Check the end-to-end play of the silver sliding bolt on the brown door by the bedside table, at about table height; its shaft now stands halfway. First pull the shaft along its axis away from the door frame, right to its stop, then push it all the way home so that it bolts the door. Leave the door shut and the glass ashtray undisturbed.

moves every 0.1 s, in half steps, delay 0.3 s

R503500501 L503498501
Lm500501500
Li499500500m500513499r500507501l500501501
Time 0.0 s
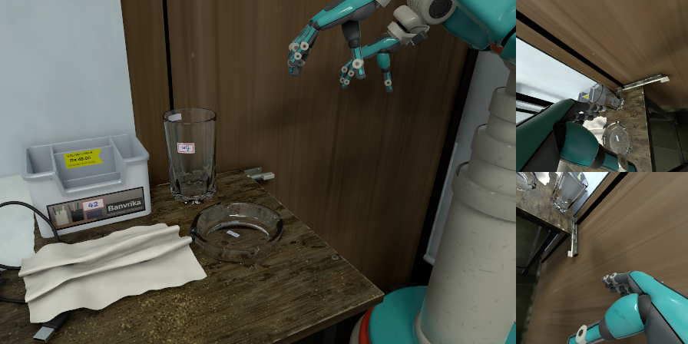C526 R549536420500600500405500530063t510492581i514569582m503570583r492570580l481569568e616513430 L520521369500600500595500470063t510508581i514431582m503430583r492430580l481431568e572509330

Li497500500m500529490r500528496l501516505
Li496500500m501537475r501542478l504536498
Lm501529471r502535465l505541479
Lm501514478r501517470l504528469
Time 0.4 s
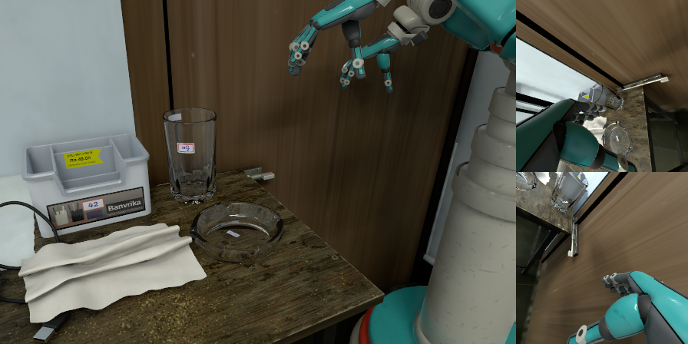C526 R549537420500600500405500530063t510492581i514569582m503570583r492570580l481569568e616513430 L520521369500600500595500470063t510508581i514431582m503433583r492431580l481431568e572509330

Lr500504484l501509475
Lm500501495r500500496l500500489
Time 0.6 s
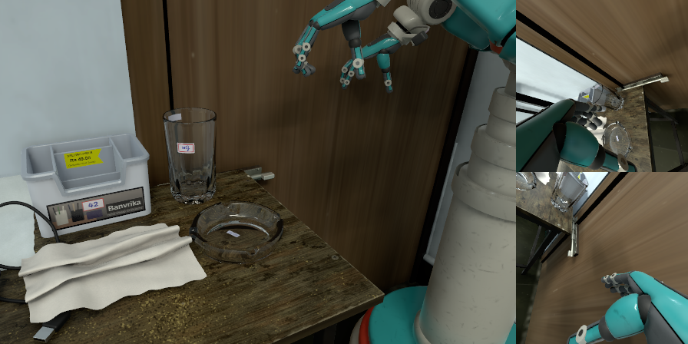C526 R549537420500600500405500530063t510492581i514569582m503570583r492570580l481569568e616513430 L520521369500600500595500470054t510508581i511431582m503458574r492456577l483447572e572509330

Lt500499500i500501500m500500497r500500496l500499496
L501502504501504504500t500486501i500512501l500500497
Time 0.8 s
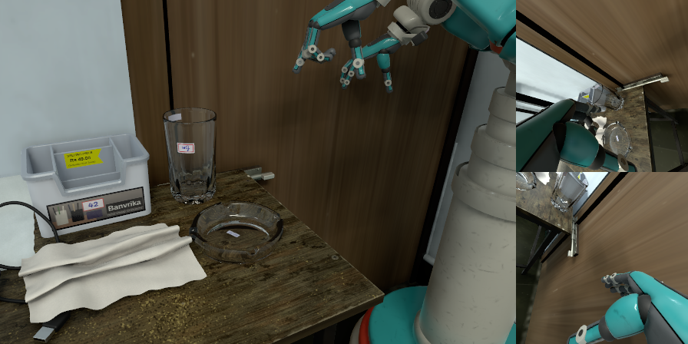C526 R549537420500600500405500530063t510492581i514569582m503570583r492570580l481569568e616513430 L520521369500600500595500470047t510508581i510431582m504471553r493473548l486475547e572509330

L499504511506512511500t500486501i500512501
R502498499 L500508519510520516500t500487500i500513500
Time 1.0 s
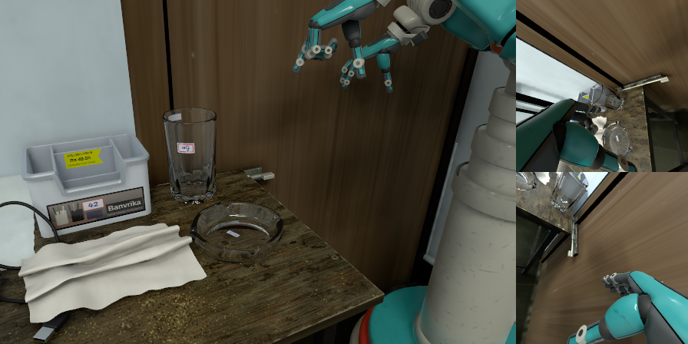C526 R549537420500600500405500530063t510492581i514569582m503570583r492570580l481569568e616513430 L520521369500600500595500470047t510508581i510431582m504472551r493474546l486474542e572509330

L498510526513522519500t500491500
L497512528516522522500t500499500i500505500
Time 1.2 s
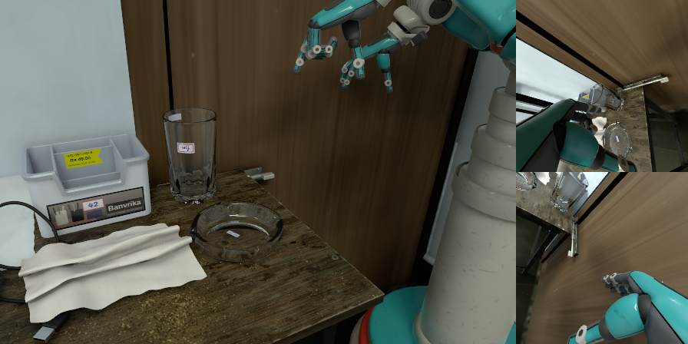C526 R549537420500600500405500530063t510492581i514569582m503570583r492570580l481569568e616513430 L520521369498600501595502468037t510502582i510437583m504471550r493473544l486474540e573508329

L497512528518522523500t500499500i500504500
L498514530520520523500t500499500
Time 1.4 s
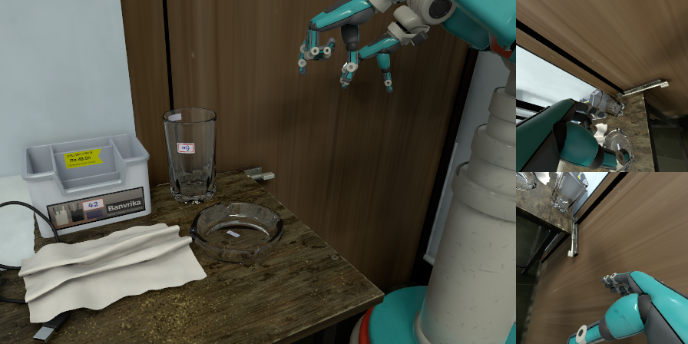C526 R549536420500600500405500530063t510492581i514569582m503570583r492570580l481569568e616513430 L520522371494600504593507463028t510495582i510443583m504471550r493473543l486474539e575508329

L498514530521518525500
L498514530524514526500t500497500i500504500m500500499
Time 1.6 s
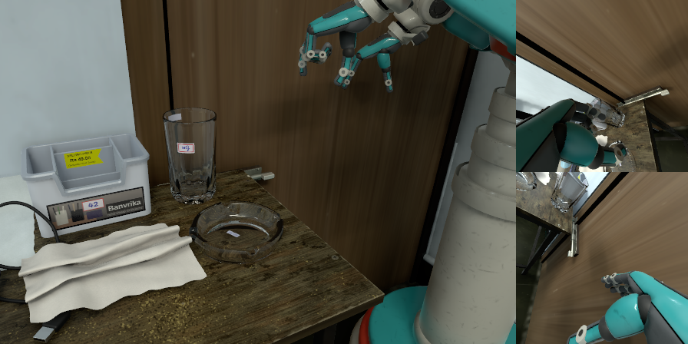C526 R549536420500600500405500530063t510492581i514569582m503570583r492570580l481569568e616513430 L519523375485598512587519455023t510492582i510447583m504471550r493473543l486474539e578508328

L498514532524512526500t500487498i501514498m500500498r500500499l501500499
L496514533525510525500t500494499i500506499m500500499r501500500l501500500
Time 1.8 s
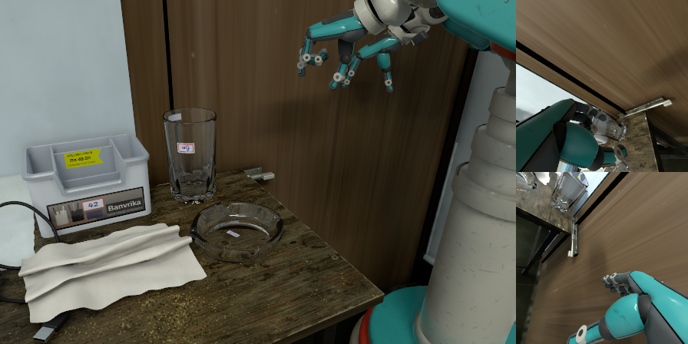C526 R549536420500600500405500530063t510492581i514569582m503570583r492570580l481569568e616513430 L518525378478595521582529450021t510491582i510449583m504471550r493473543l486474539e580507328

L496514531525508525500t500501500i500496500
L496514531524504528500m500500501r500500501
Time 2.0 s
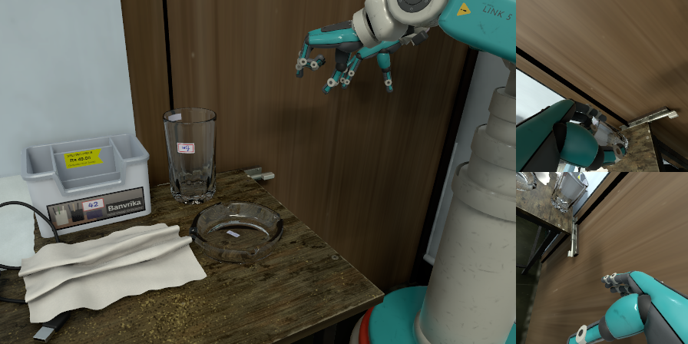C526 R549536420500600500405500530063t510492581i514569582m503570583r492570580l481569568e616513430 L518526381472592527577538449020t510490582i510449583m504471549r493473543l486474539e582507328

L496514533524502528500
L496514533524500528500
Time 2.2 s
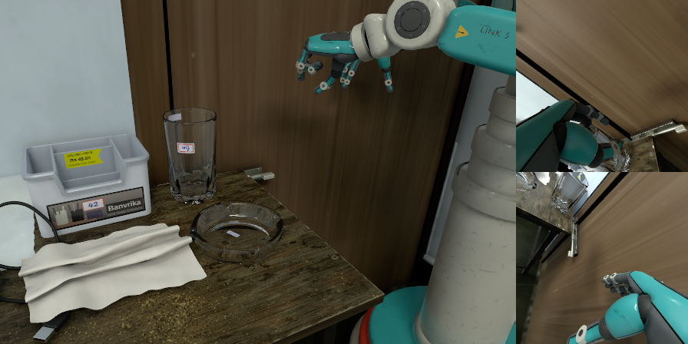C526 R549536420500600500405500530063t510492581i514569582m503570583r492570580l481569568e616513430 L517528384466587537571549450009t510483581i511458582m504472548r493473543l486474539e583508328

L496514533523498530500
L496514533523494530500
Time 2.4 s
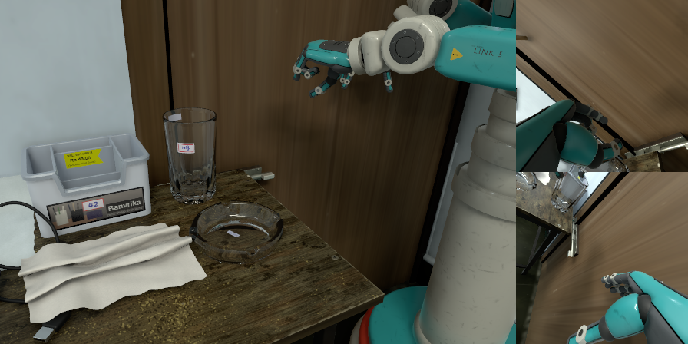C526 R549536420500600500405500530063t510492581i514569582m503570583r492570580l481569568e616513430 L516529389456577546564563455017t510488582i510450582m504472549r494474543l486474539e583509331

L496514533522492528500
L497516535520492529500
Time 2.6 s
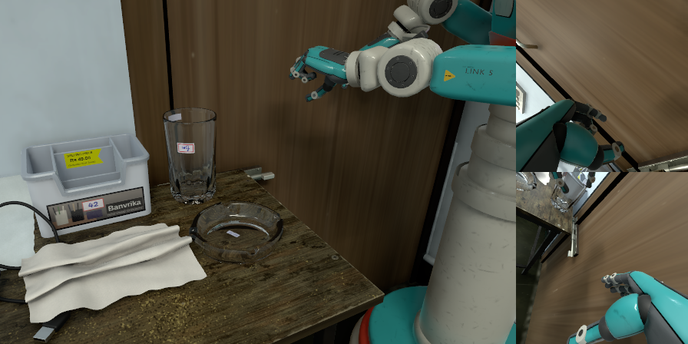C526 R549536420500600500405500530063t510492581i514569582m503570583r492570580l481569568e616513430 L515531392449568552557572461019t510489582i510449582m504472549r493474544l486474539e582510334

L497516535517490530500
L497516535515486531500
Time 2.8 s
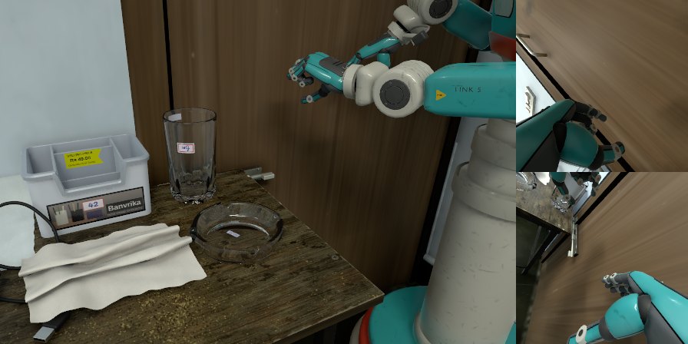C526 R549536420500600500405500530063t510492581i514569582m503570583r492570580l481569568e616513430 L515532396441558556549581469019t510489582i510449582m504472549r493474544l486474539e581512338

L497516535513484532500
L498514532507486527500
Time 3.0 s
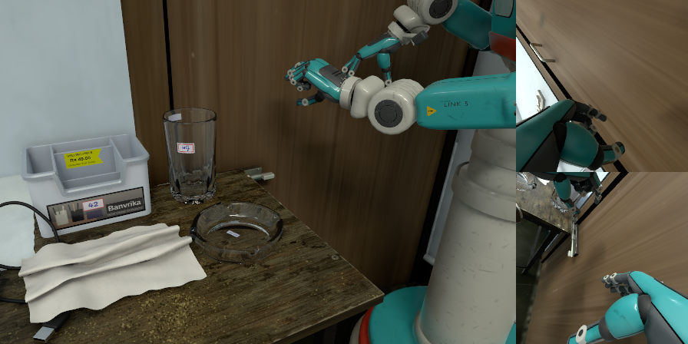C526 R549536420500600500405500530063t510492581i514569582m503570583r492570580l481569568e616513430 L514534400434547558541588476019t510489582i510449582m504472549r493474544l486474539e580514344

L498510526503490522500
L499506515503494514500
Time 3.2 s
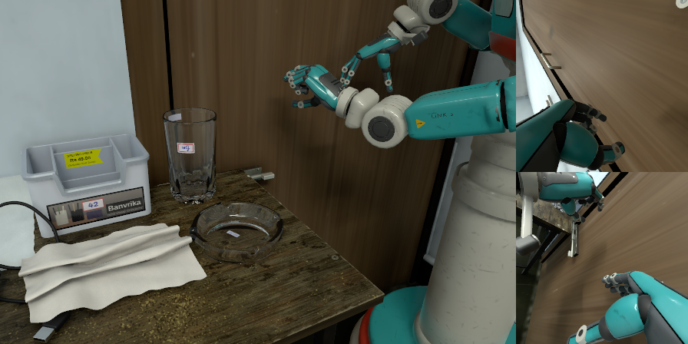C526 R549536420500600500405500530063t510492581i514569582m503570583r492570580l481569568e616513430 L513535402428539557534592481019t510489582i510449582m504472549r493474544l486474539e579515348

hold
hold
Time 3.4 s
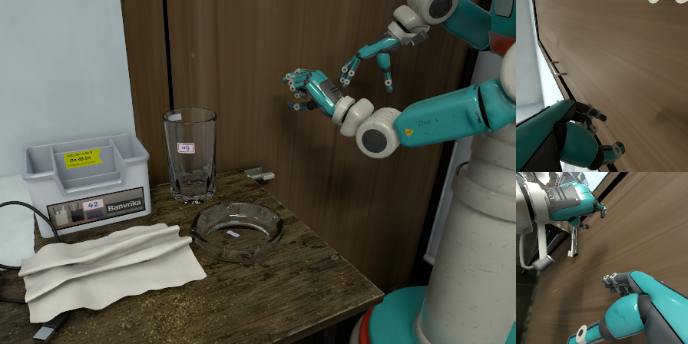C526 R549536420500600500405500530063t510492581i514569582m503570583r492570580l481569568e616513430 L513537406421529554526596486019t510489582i510449582m504472549r493474544l486474539e576515355

hold
hold
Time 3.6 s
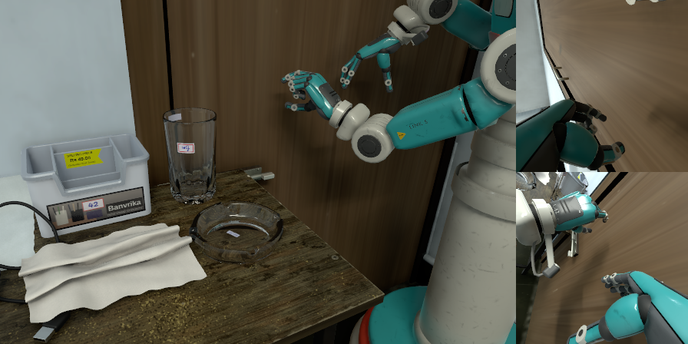C526 R549536420500600500405500530063t510492581i514569582m503570583r492570580l481569568e616513430 L513537408418524552520597487019t510489582i510449582m504472549r493474544l486474539e574515359

hold
L504498499
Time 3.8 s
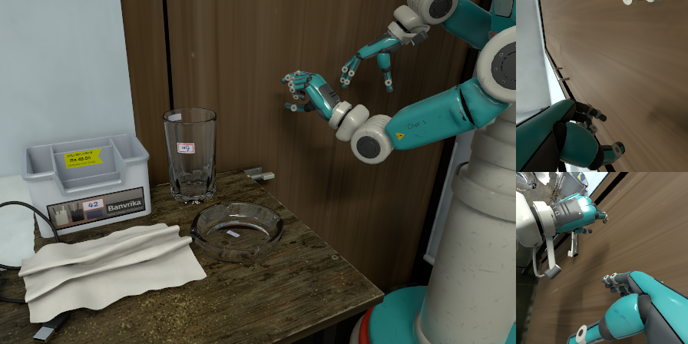C526 R549536420500600500405500530063t510492581i514569582m503570583r492570580l481569568e616513430 L512537408418524552520597487019t510489582i510449582m504472549r493474544l486474539e574515359

hold
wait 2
R500504500 L499504498
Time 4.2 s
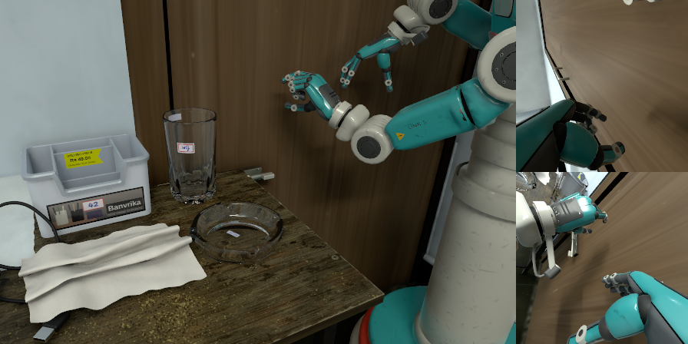C526 R549536420500600500405500530063t510492581i514569582m503570583r492570580l481569568e616513430 L513537408418524552520597487019t510489582i510449582m504472549r493474544l486474539e574515359

R502516499e498516501 L501514497e497516499
R502530499e498532501 L502528499e501532497
R502542499e498542501 L502544499499500498500e500544500
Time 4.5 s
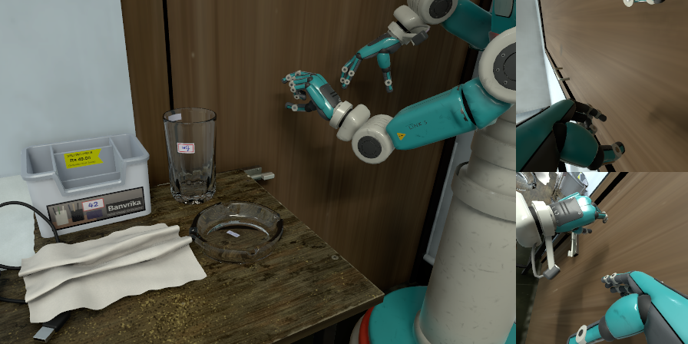C526 R549536420500600500405500530063t510492581i514569582m503570583r492570580l481569568e616513430 L513537408418524552520597487019t510489582i510449582m504472549r493474544l486474539e574515359

R500550500500500500500e498542501 L500552500e491544505
R502552499e500542500 L502552499e491544505
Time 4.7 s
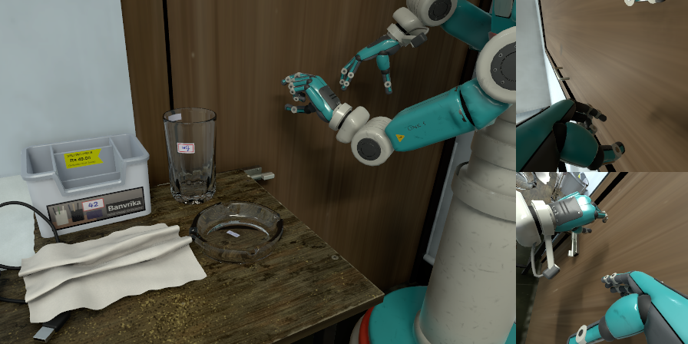C526 R549538420500600500405500530063t510492581i514569582m503570583r492570580l481569568e616514430 L513539408418524552520597487019t510489582i510449582m504472549r493474544l486474539e574516359

R502548499e500542500 L502548499e495544504
R502542499e498542501 L502542499e498544501
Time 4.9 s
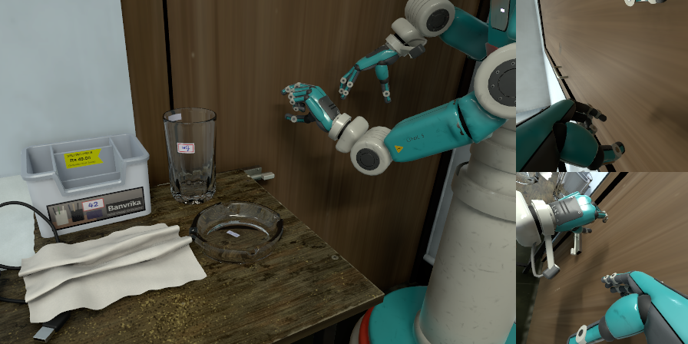C526 R549543420500600500405500530063t510492581i514569582m503570583r492570580l481569568e616518430 L513544408418524552521597487019t510489582i510449582m504472549r493474544l486474539e574521359

R502540499e496542501 L500540500e499544498
R502542499e496542501 L502542499e499544498
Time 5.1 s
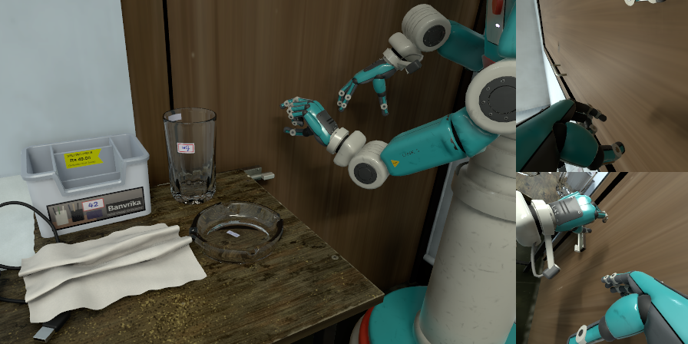C526 R549550420501600500405501530063t510492581i514569582m503570583r492570580l481569568e617525430 L513551408418525552521597487019t510489582i510449582m504472549r493474544l486474539e573528359

R502542499e498542501 L502542499e497544499
R500540500e497542499 L502538499e499544498
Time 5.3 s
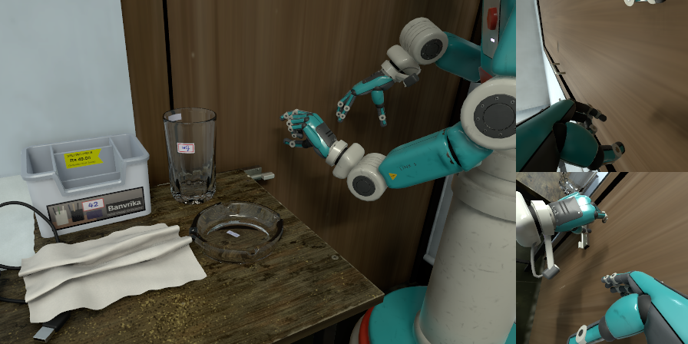C526 R549554420501600500405501530063t510492581i514569582m503570583r492570580l481569568e617529430 L513555408418525552521597487019t510489582i510449582m504472549r493474544l486474539e573532359

R500540500e496542501 L500538500e499544498
R500536500e496542501 L500536500e501544497
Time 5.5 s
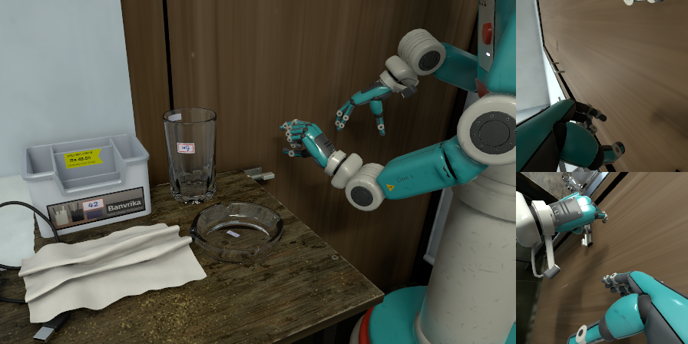C526 R549558420501600500405501530063t510492581i514569582m503570583r492570580l481569568e617531431 L513559408418525552521597487019t510489582i510449582m504472549r493474544l486474539e573535359

R502526499e496542499 L500526500e506542494
R502514499e497526499 L502512499501500502500e504526494
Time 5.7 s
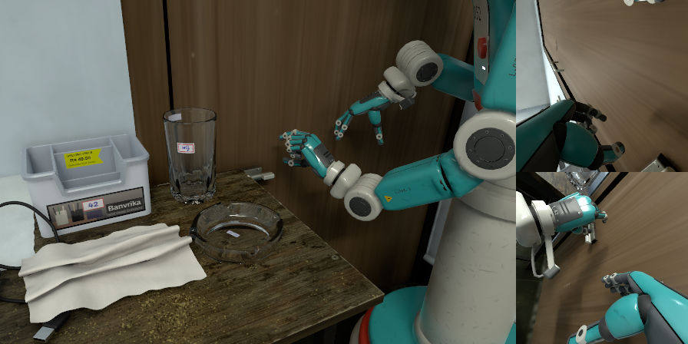C526 R549563420501600500405501530063t510492581i514569582m503570583r492570580l481569568e616538431 L513564408418525552521597487019t510489582i510449582m504472549r493474544l486474539e573542359

hold
L502498499
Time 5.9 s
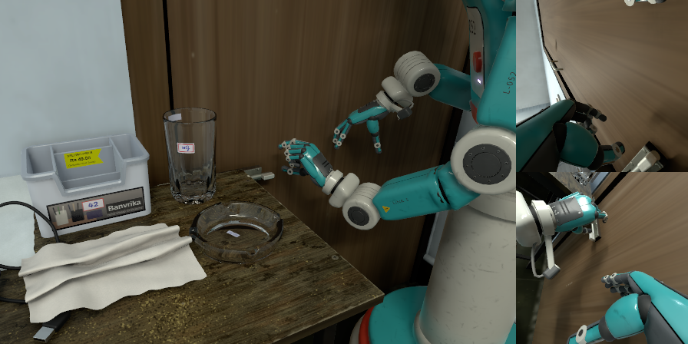C526 R549566420501600500405501530063t510492581i514569582m503570583r492570580l481569568e616540431 L513567408418525552521597487019t510489582i510449582m504472549r493474544l486474539e573544359

R502500499
hold
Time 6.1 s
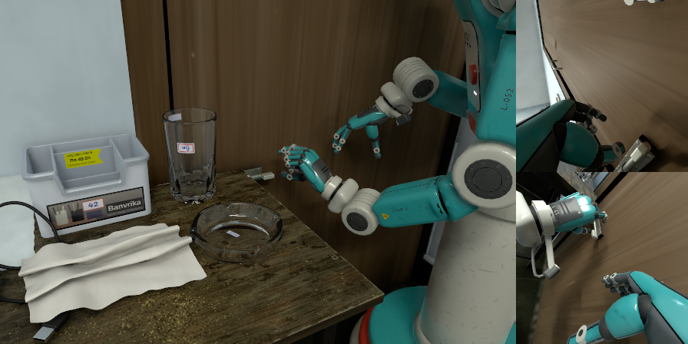C526 R549568420500600500405500530063t510492581i514569582m503570583r492570580l481569568e616543430 L513569408418524552520597487019t510489582i510449582m504472549r493474544l486474539e574548358

hold
L500506500497500497500
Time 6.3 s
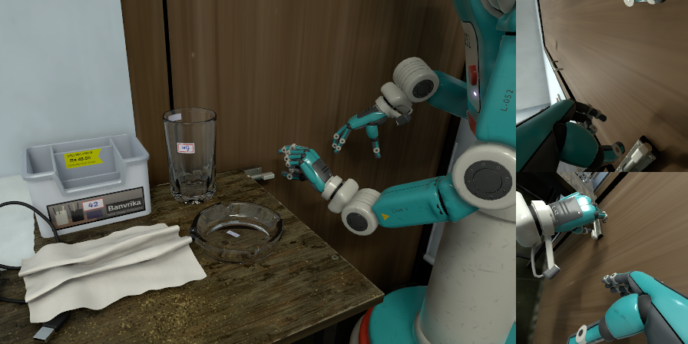C526 R549568420500600500405500530063t510492581i514569582m503570583r492570580l481569568e616543430 L513569408418524552520597487019t510489582i510449582m504472549r493474544l486474539e574547358

L500518500494502494500
L500526500493504492500
L500526500494504489500
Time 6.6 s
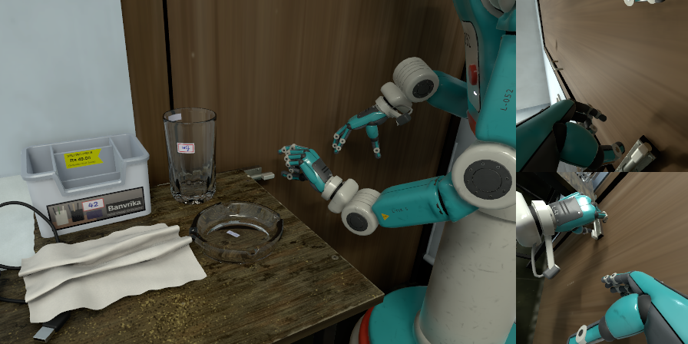C526 R549568420501600500405501530063t510492581i514569582m503570583r492570580l481569568e616543430 L513569408418524552520597487019t510489582i510449582m504472549r493474544l486474539e574547358

L500518500495502491500
hold
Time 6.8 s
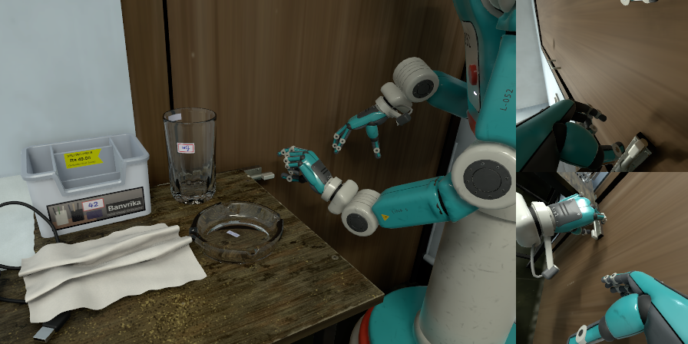C526 R549568420501600500405501530063t510492581i514569582m503570583r492570580l481569568e616543430 L513571408419527552522596485019t510489582i510449582m504472549r493474544l486474539e573547358

hold
L501500497
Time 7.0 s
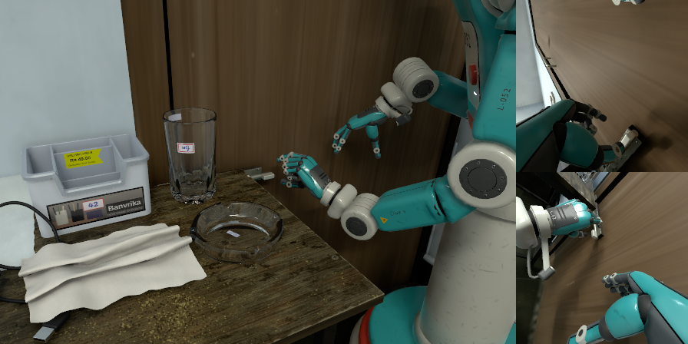C526 R549568420501600500405501530063t510492581i514569582m503570583r492570580l481569568e616543430 L512574408421532553526595482019t510489582i510449582m504472549r493474544l486474539e572547358

hold
Lt500497500i500502500
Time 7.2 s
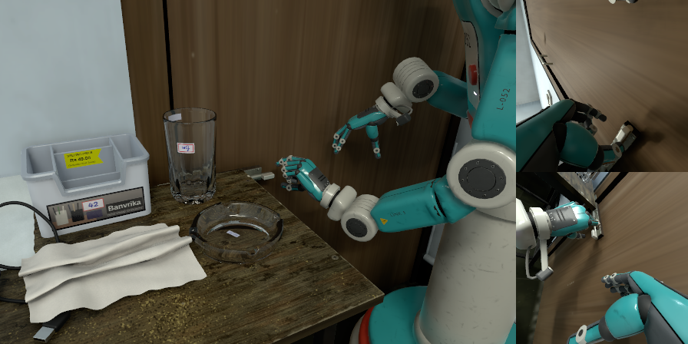C526 R549568420501600500405501530063t510492581i514569582m503570583r492570580l481569568e616543430 L512575408421533552527594481019t510489582i510449582m504472549r493474544l486474539e572547358

L496502506t500494500i500504500
L485506511i500504500
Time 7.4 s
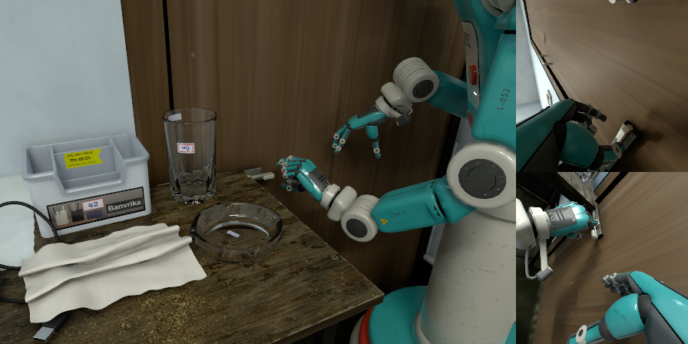C526 R549568420501600500405501530063t510492581i514569582m503570583r492570580l481569568e616543430 L512575408421533552527594481019t510489582i510449582m504472549r493474544l486474539e572547358

L478508516t500495500i500504500
L478508516t500496500i500504500
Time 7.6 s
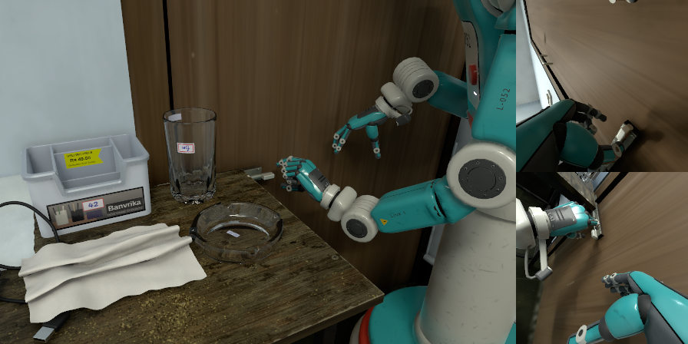C526 R549568420501600500405501530063t510492581i514569582m503570583r492570580l481569568e616543430 L512575408421533552527594481018t510488582i510450583m504472549r493474544l486474539e572547358

L483506512t500496500i500504500
L488502508t500496500i500504500
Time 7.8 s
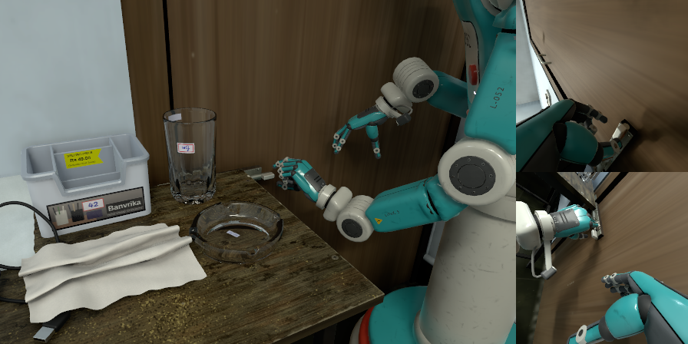C526 R549568420501600500405501530063t510492581i514569582m503570583r492570580l481569568e616543430 L510576409421533552527594481012t510484582i510452583m504472549r493474544l486474539e570547360

L493500504t500496500i500504500
Lt500496500i500504500
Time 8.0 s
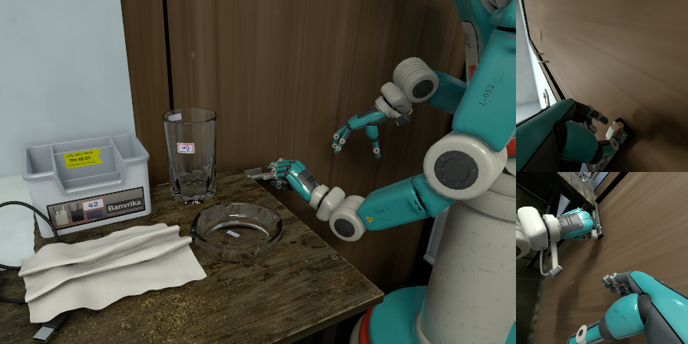C526 R549568420501600500405501530063t510492581i514569582m503570583r492570580l481569568e616543430 L508577411421533552527594481009t510482582i510454583m504472549r493474544l486474539e567547362

Lt500495500i500504500
Lt500495500i500504500
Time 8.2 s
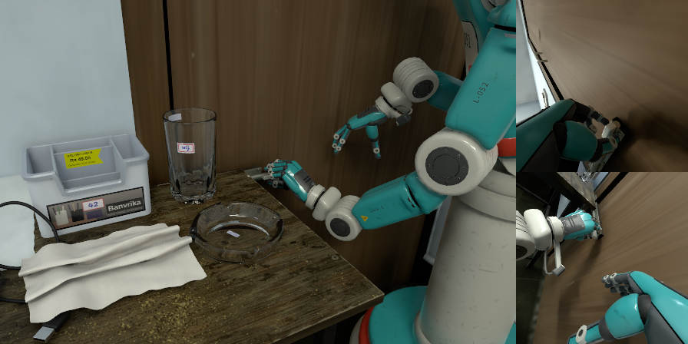C526 R549568420501600500405501530063t510492581i514569582m503570583r492570580l481569568e616543430 L507577412421533552527594481006t510480582i510456583m504472549r493474544l486474539e565546364

Lt500500499i500505500
Lt501489496i501509497
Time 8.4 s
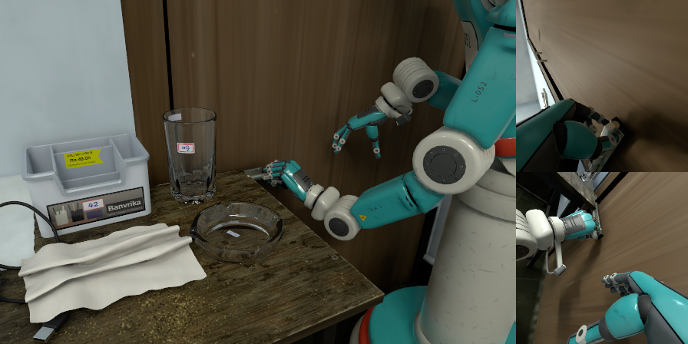C526 R549568420501600500405501530063t510492581i514569582m503570583r492570580l481569568e616543430 L506577412421533552527594481003t510478582i510459583m504472549r493474544l486474539e564546365

Lt503475487i504522488m500500498r500500498l500500499
Lt506465476i508531476l500500498
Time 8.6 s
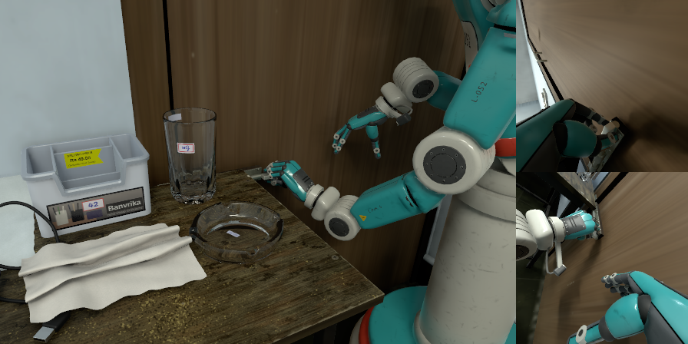C526 R549568420501600500405501530063t510492581i514569582m503570583r492570580l481569568e616543430 L507577412421533552527594481002t510477583i510460583m504472549r493474544l486474539e564546365

L506498500t506465473i508531474
L511500502t506465473m500500498r500500498
L518500504i508530475l501500498
L524498509t507466474m500500498r500500498
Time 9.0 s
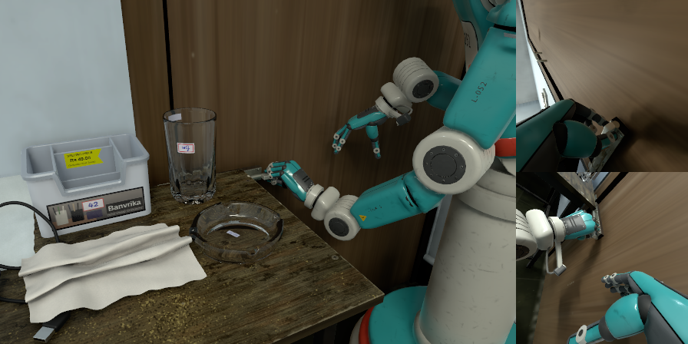C526 R549568420501600500405501530063t510492581i514569582m503570583r492570580l481569568e616543430 L506577412421533552527594481000t510475582i511462582m504471548r493474542l486474539e564546365

L526496508t507467475i508532475m500500498r500500498e509502495
L526496508e508502493
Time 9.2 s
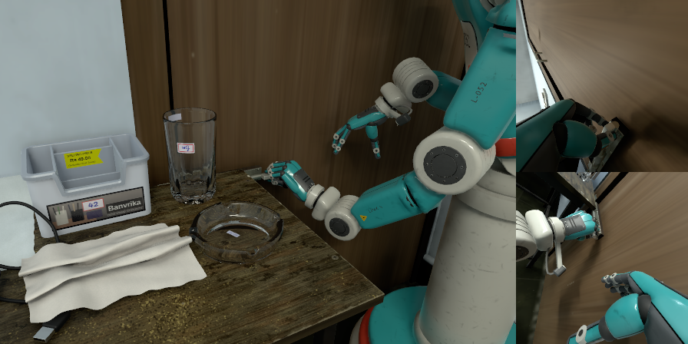C526 R549568420501600500405501530063t510492581i514569582m503570583r492570580l481569568e616543430 L507578412421533552527594482000t509474582i510461582m504471546r493474541l486474538e565546365

L523496507m500500498r500500498l500500498e507502496
L521498506e506502498
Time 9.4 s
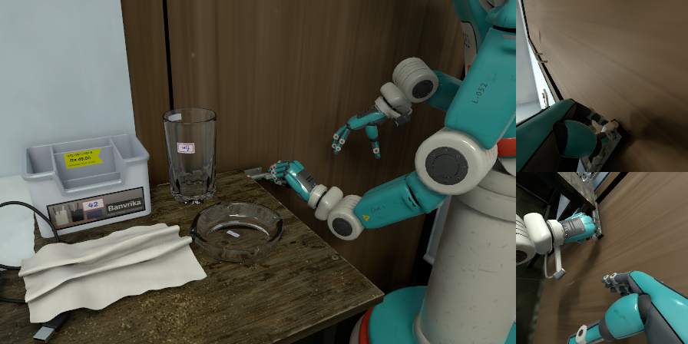C526 R549568420501600500405501530063t510492581i514569582m503570583r492570580l481569568e616543430 L509578413421533552527594482000t509474582i510461582m504471546r493474540l486474536e566546365

hold
L511496501m500500498r500499499l500499500
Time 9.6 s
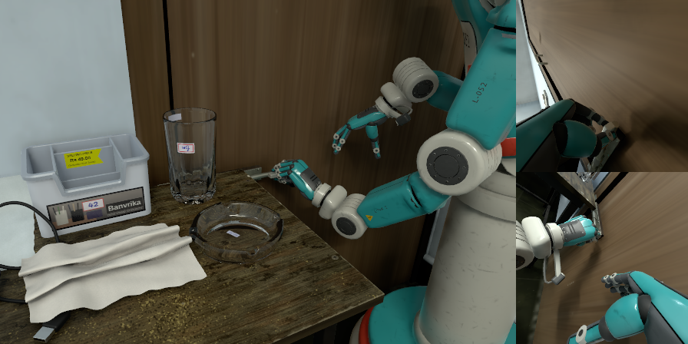C526 R549568420501600500405501530063t510492581i514569582m503570583r492570580l481569568e617543430 L511578414421533552527594481000t510474582i510461582m504471544r494474539l487474536e567547364

L511496501500502500500
hold
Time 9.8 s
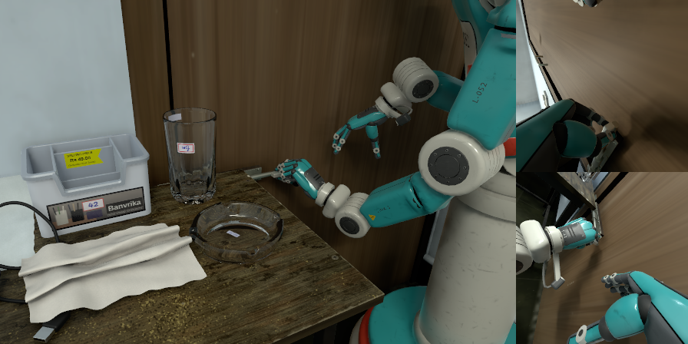C526 R549568420501600500405501530063t510492581i514569582m503570583r492570580l481569568e617543430 L512578414421533552527594482000t509474582i510461582m504471544r494474538l486474535e567547364

hold
L505498496
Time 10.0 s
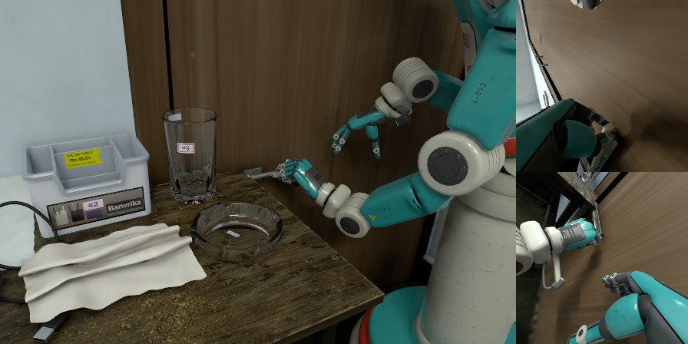C526 R549568420501600500405501530063t510492581i514569582m503570583r492570580l481569568e617543430 L512578414421533552527594482000t509474582i510461582m504471543r494473538l486474534e567547364

L500496494
L494496489
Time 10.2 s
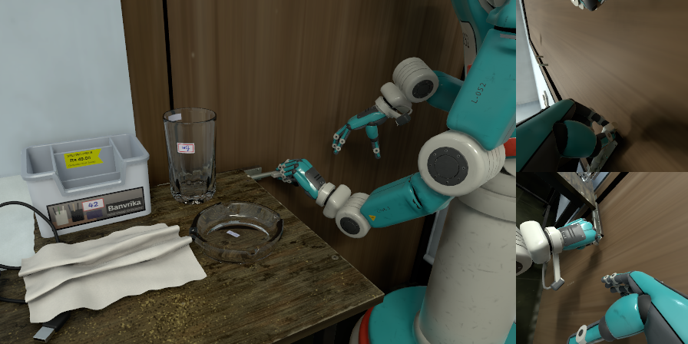C526 R549568420501600500405501530063t510492581i514569582m503570583r492570580l481569568e617543430 L512578414422533553527595482000t508474582i510461582m504471542r494473538l486473535e567547364

L486498484t507466474i508531476m500499500r500499499l500499499
L477498481
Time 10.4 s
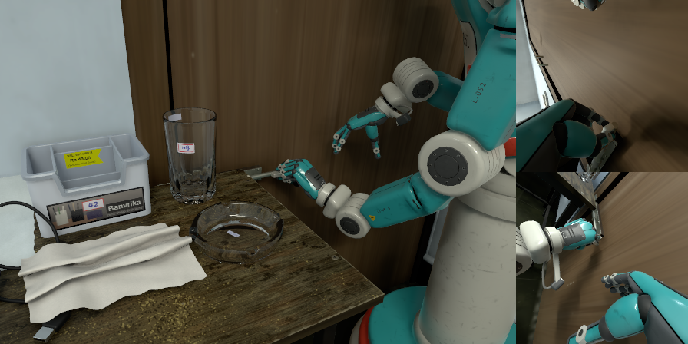C526 R549568420501600500405501530063t510492581i514569582m503570583r492570580l481569568e617543430 L512578414422533553527595482000t509474582i510461582m504471542r494473538l486473535e566547364

L472498480
L470498481
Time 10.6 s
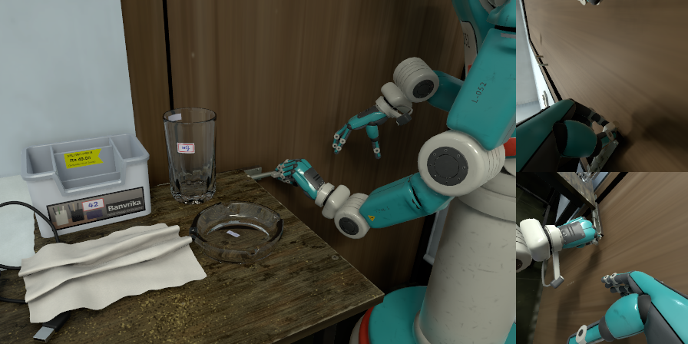C526 R549568420500600500405501530063t510492581i514569582m503570583r492570580l481569568e617543430 L511577414422533553527595481000t511475582i511462582m504471542r494473538l486473535e566547363

L470498481
L472498480
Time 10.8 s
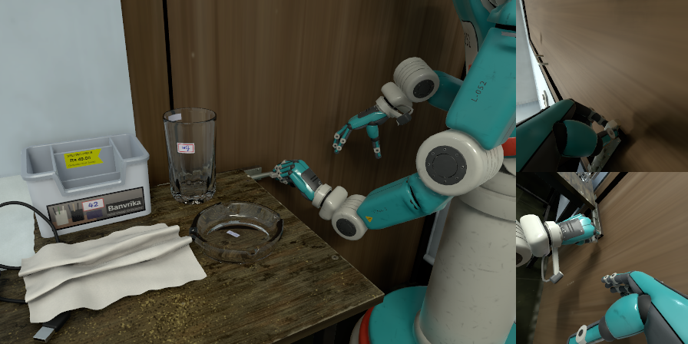C526 R549568420500600500405500530063t510492581i514569582m503570583r492570580l481569568e616543430 L509577412422532553527595481000t513475582i511462581m504470542r494472537l486472534e564546363

L477498482
L480498486
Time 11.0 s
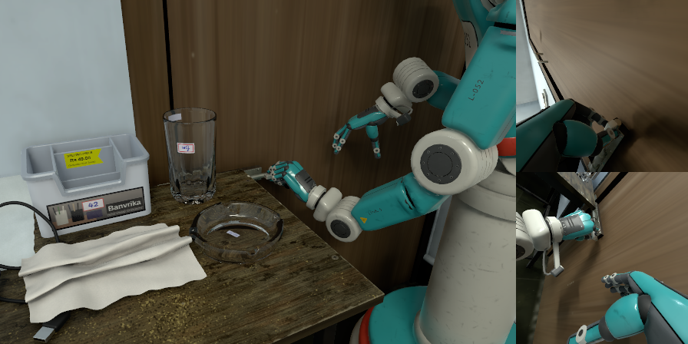C526 R549568420501600500405501530063t510492581i514569582m503570583r492570580l481569568e616543430 L507577411422533553527595481000t513475582i511462581m504470542r494472537l486472534e563546363

L485498488
L490498489
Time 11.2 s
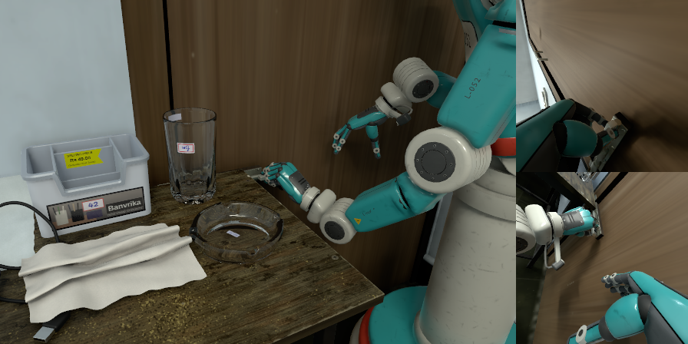C526 R549568420501600500405501530063t510492581i514569582m503570583r492570580l481569568e616543430 L504577410422533553527595481000t513475582i511462581m504470542r494472537l486472534e561546363

hold
L496498493
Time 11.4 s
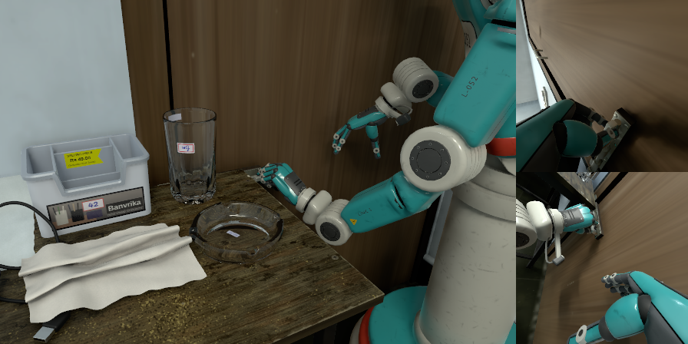C526 R549568420501600500405501530063t510492581i514569582m503570583r492570580l481569568e616543430 L502577409422532553527595481000t513475582i511462581m504470542r494472537l486472534e559545363

Lt501466473
Lt501468478i506528480
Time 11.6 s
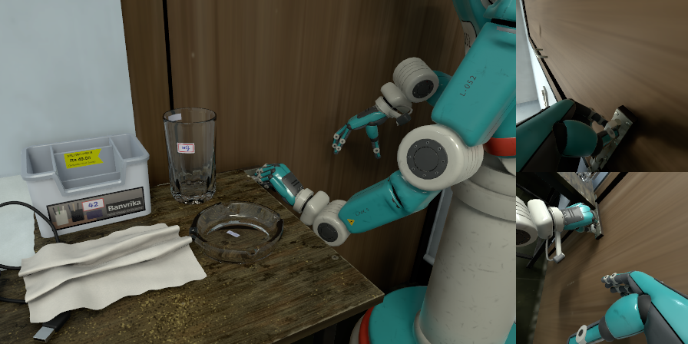C526 R549568420501600500405501530063t510492581i514569582m503570583r492570580l481569568e616543430 L501577408422532553526595481000t514475582i511462581m504470542r494472537l486472534e558545363

L497498497t499483492i503515493
L499498498t500501500i500499500
L499498498t500502500i500497500
Lt500504500i500495501
L503498497t499515499i500486501m500500501r500501502l500500501
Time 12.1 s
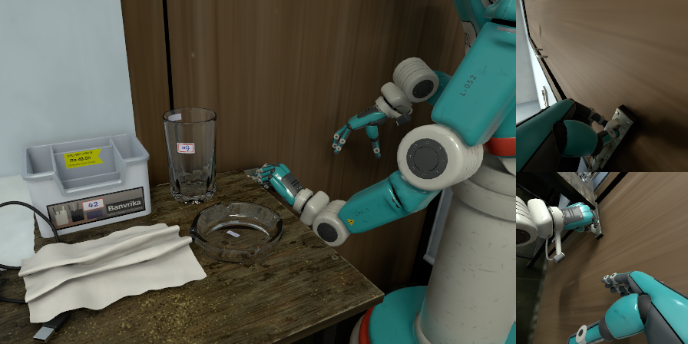C526 R549568420501600500405501530063t510492581i514569582m503570583r492570580l481569568e616543430 L501577408422532553526595481000t514475582i511462581m504470542r494472537l486472534e558545363

L507498496t497528499i500473501m500500504r500501504l500501504
L515496489t497528499i500475500r500501503l500501503
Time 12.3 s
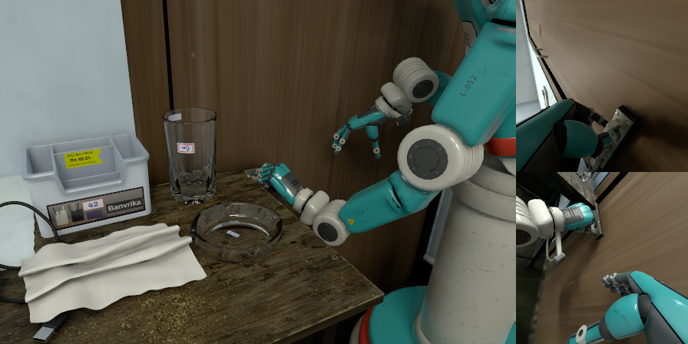C526 R549568420501600500405501530063t510492581i514569582m503570583r492570580l481569568e616543430 L501577408422533553527595481003t514477582i511460582m504470542r494472537l486472534e558545363

L525494479t497519499m500500504
L537488471m500500503r500500501l500501502
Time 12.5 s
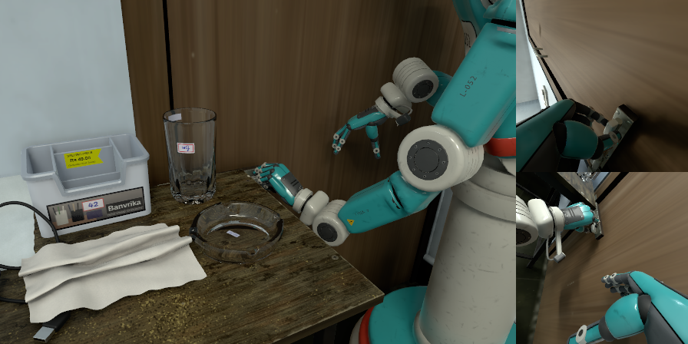C526 R549568420501600500405501530063t510492581i514569582m503570583r492570580l481569568e616543430 L501577408422533553527594481007t514480582i511456582m504470542r494472537l486472534e559545363

L542478469i500498499m500501503
L542462473r500500501
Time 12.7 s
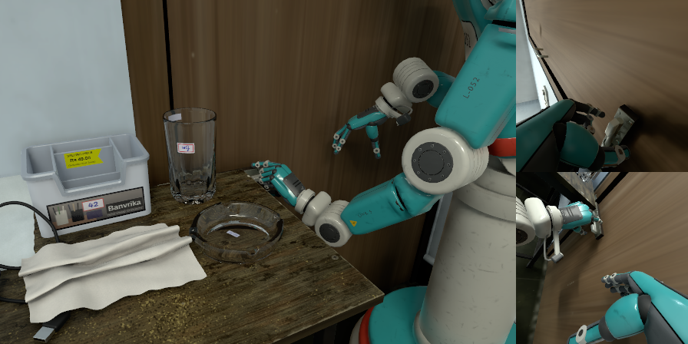C526 R549568420501600500405501530063t510492581i514569582m503570583r492570580l481569568e616543430 L503577407422533553527594481036t512500582i510436583m504471545r494473540l486473536e560546361

L539448478r500500501l500500501
L531444485m500500501r500500501
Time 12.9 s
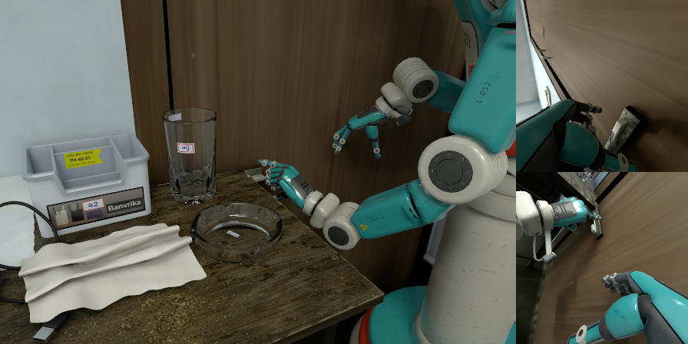C526 R549568420501600500405501530063t510492581i514569582m503570583r492570580l481569568e616543430 L506576404422533553527594481047t511508581i511432582m504471546r494473540l486474537e565547356

L521448493r500500502
L509466497
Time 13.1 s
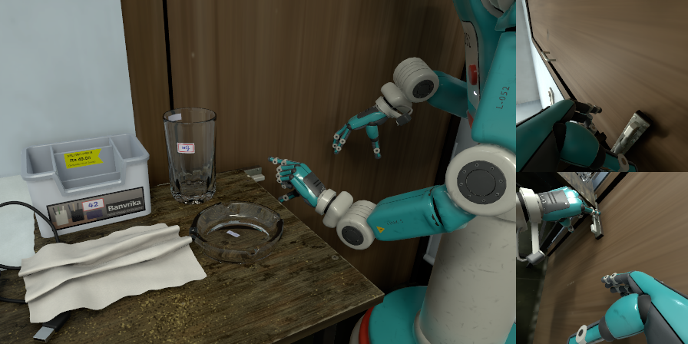C526 R549568420501600500405501530063t510492581i514569582m503570583r492570580l481569568e616543430 L512572401422533553527594481046t510508581i511433583m504471548r494473541l486474538e574546348

L504484499
hold
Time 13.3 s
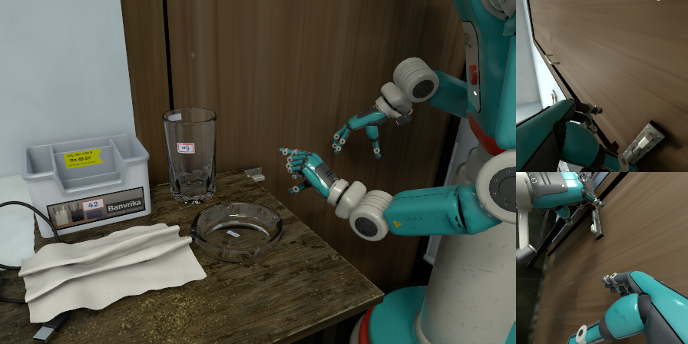C526 R549568420501600500405501530063t510492581i514569582m503570583r492570580l481569568e616543430 L514567400422533553527594481046t510508581i511433583m504471549r494473541l486474539e577546346

hold
hold
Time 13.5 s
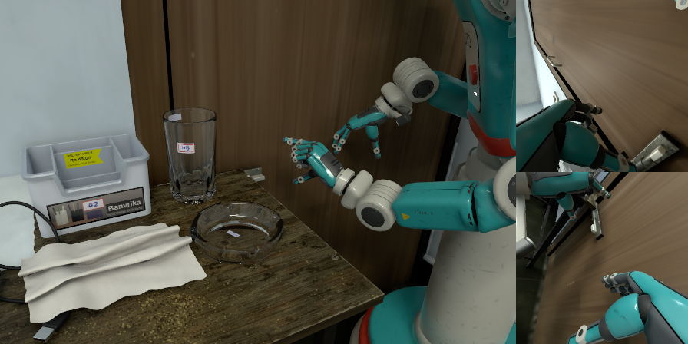C526 R549568420501600500405501530063t510492581i514569582m503570583r492570580l481569568e616543430 L515563399422533553527594481046t510508581i511433583m504471549r494473543l486474539e579545344

hold
hold
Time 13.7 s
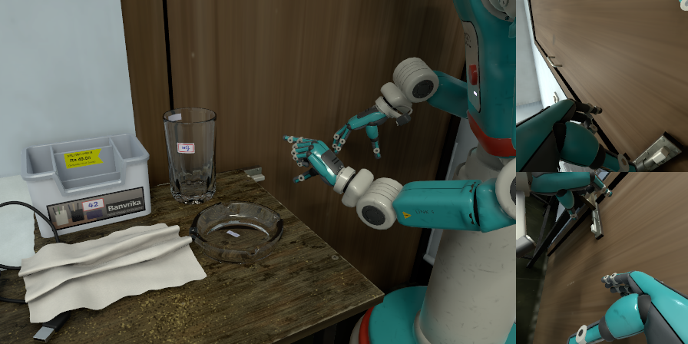C526 R549568420501600500405501530063t510492581i514569582m503570583r492570580l481569568e616543430 L515563399422533553527594481046t510508581i511432582m504471549r494473543l486474539e579545344

L501500502
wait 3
L502498499
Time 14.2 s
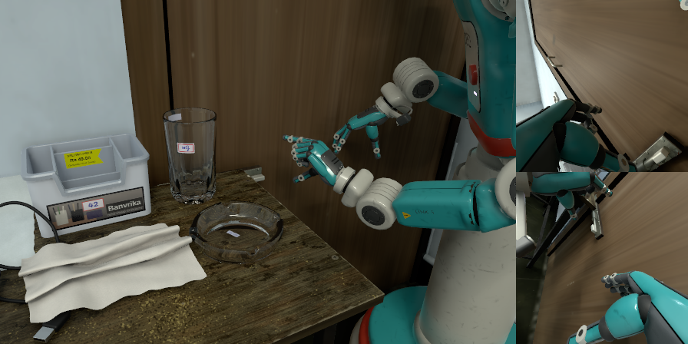C526 R549568420501600500405501530063t510492581i514569582m503570583r492570580l481569568e616543430 L515563399422533553527594481046t510508581i511432582m504471549r494473543l486474539e579545344

hold
hold
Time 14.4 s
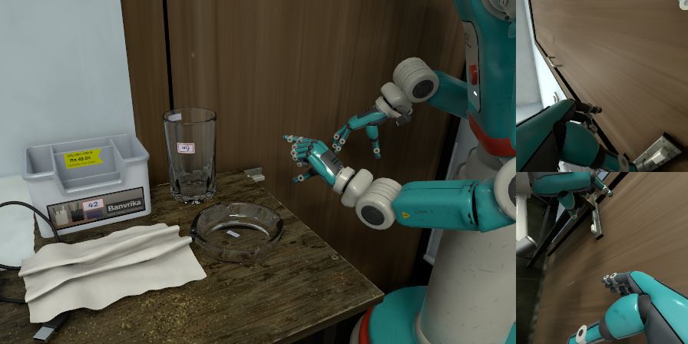C526 R549568420501600500405501530063t510492581i514569582m503570583r492570580l481569568e616543430 L515563399422533553527594481046t510508581i511432582m504471549r494473543l486474539e579545344

hold
hold
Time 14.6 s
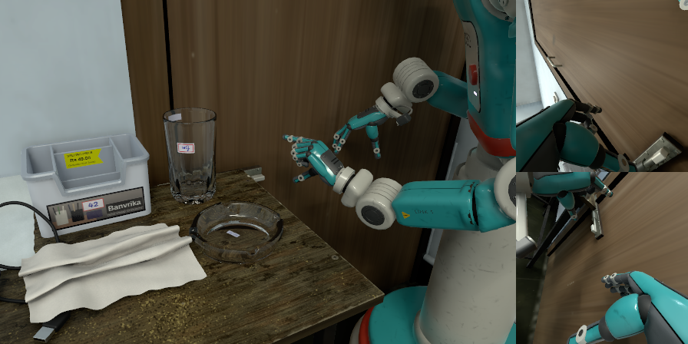C526 R549568420501600500405501530063t510492581i514569582m503570583r492570580l481569568e616543430 L515563399422533553527594481046t510508581i511432582m504471549r494473543l486474539e579545344

hold
hold
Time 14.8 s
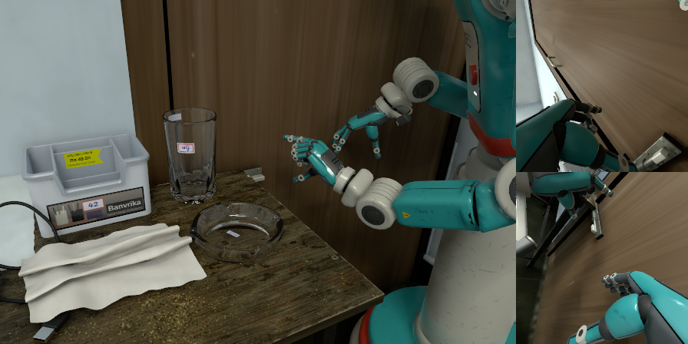C526 R549568420501600500405501530063t510492581i514569582m503570583r492570580l481569568e616543430 L515563399422533553527594481046t510508581i511432582m504471549r494473543l486474539e579545344

hold
hold
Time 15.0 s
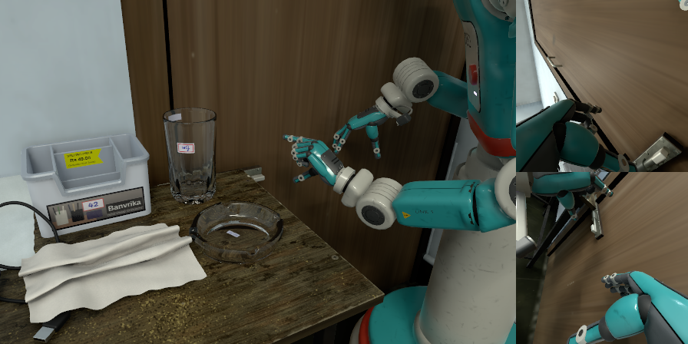C526 R549568420501600500405501530063t510492581i514569582m503570583r492570580l481569568e616543430 L515563399422533553527594481046t510508581i511432582m504471549r494473543l486474539e579545344

done
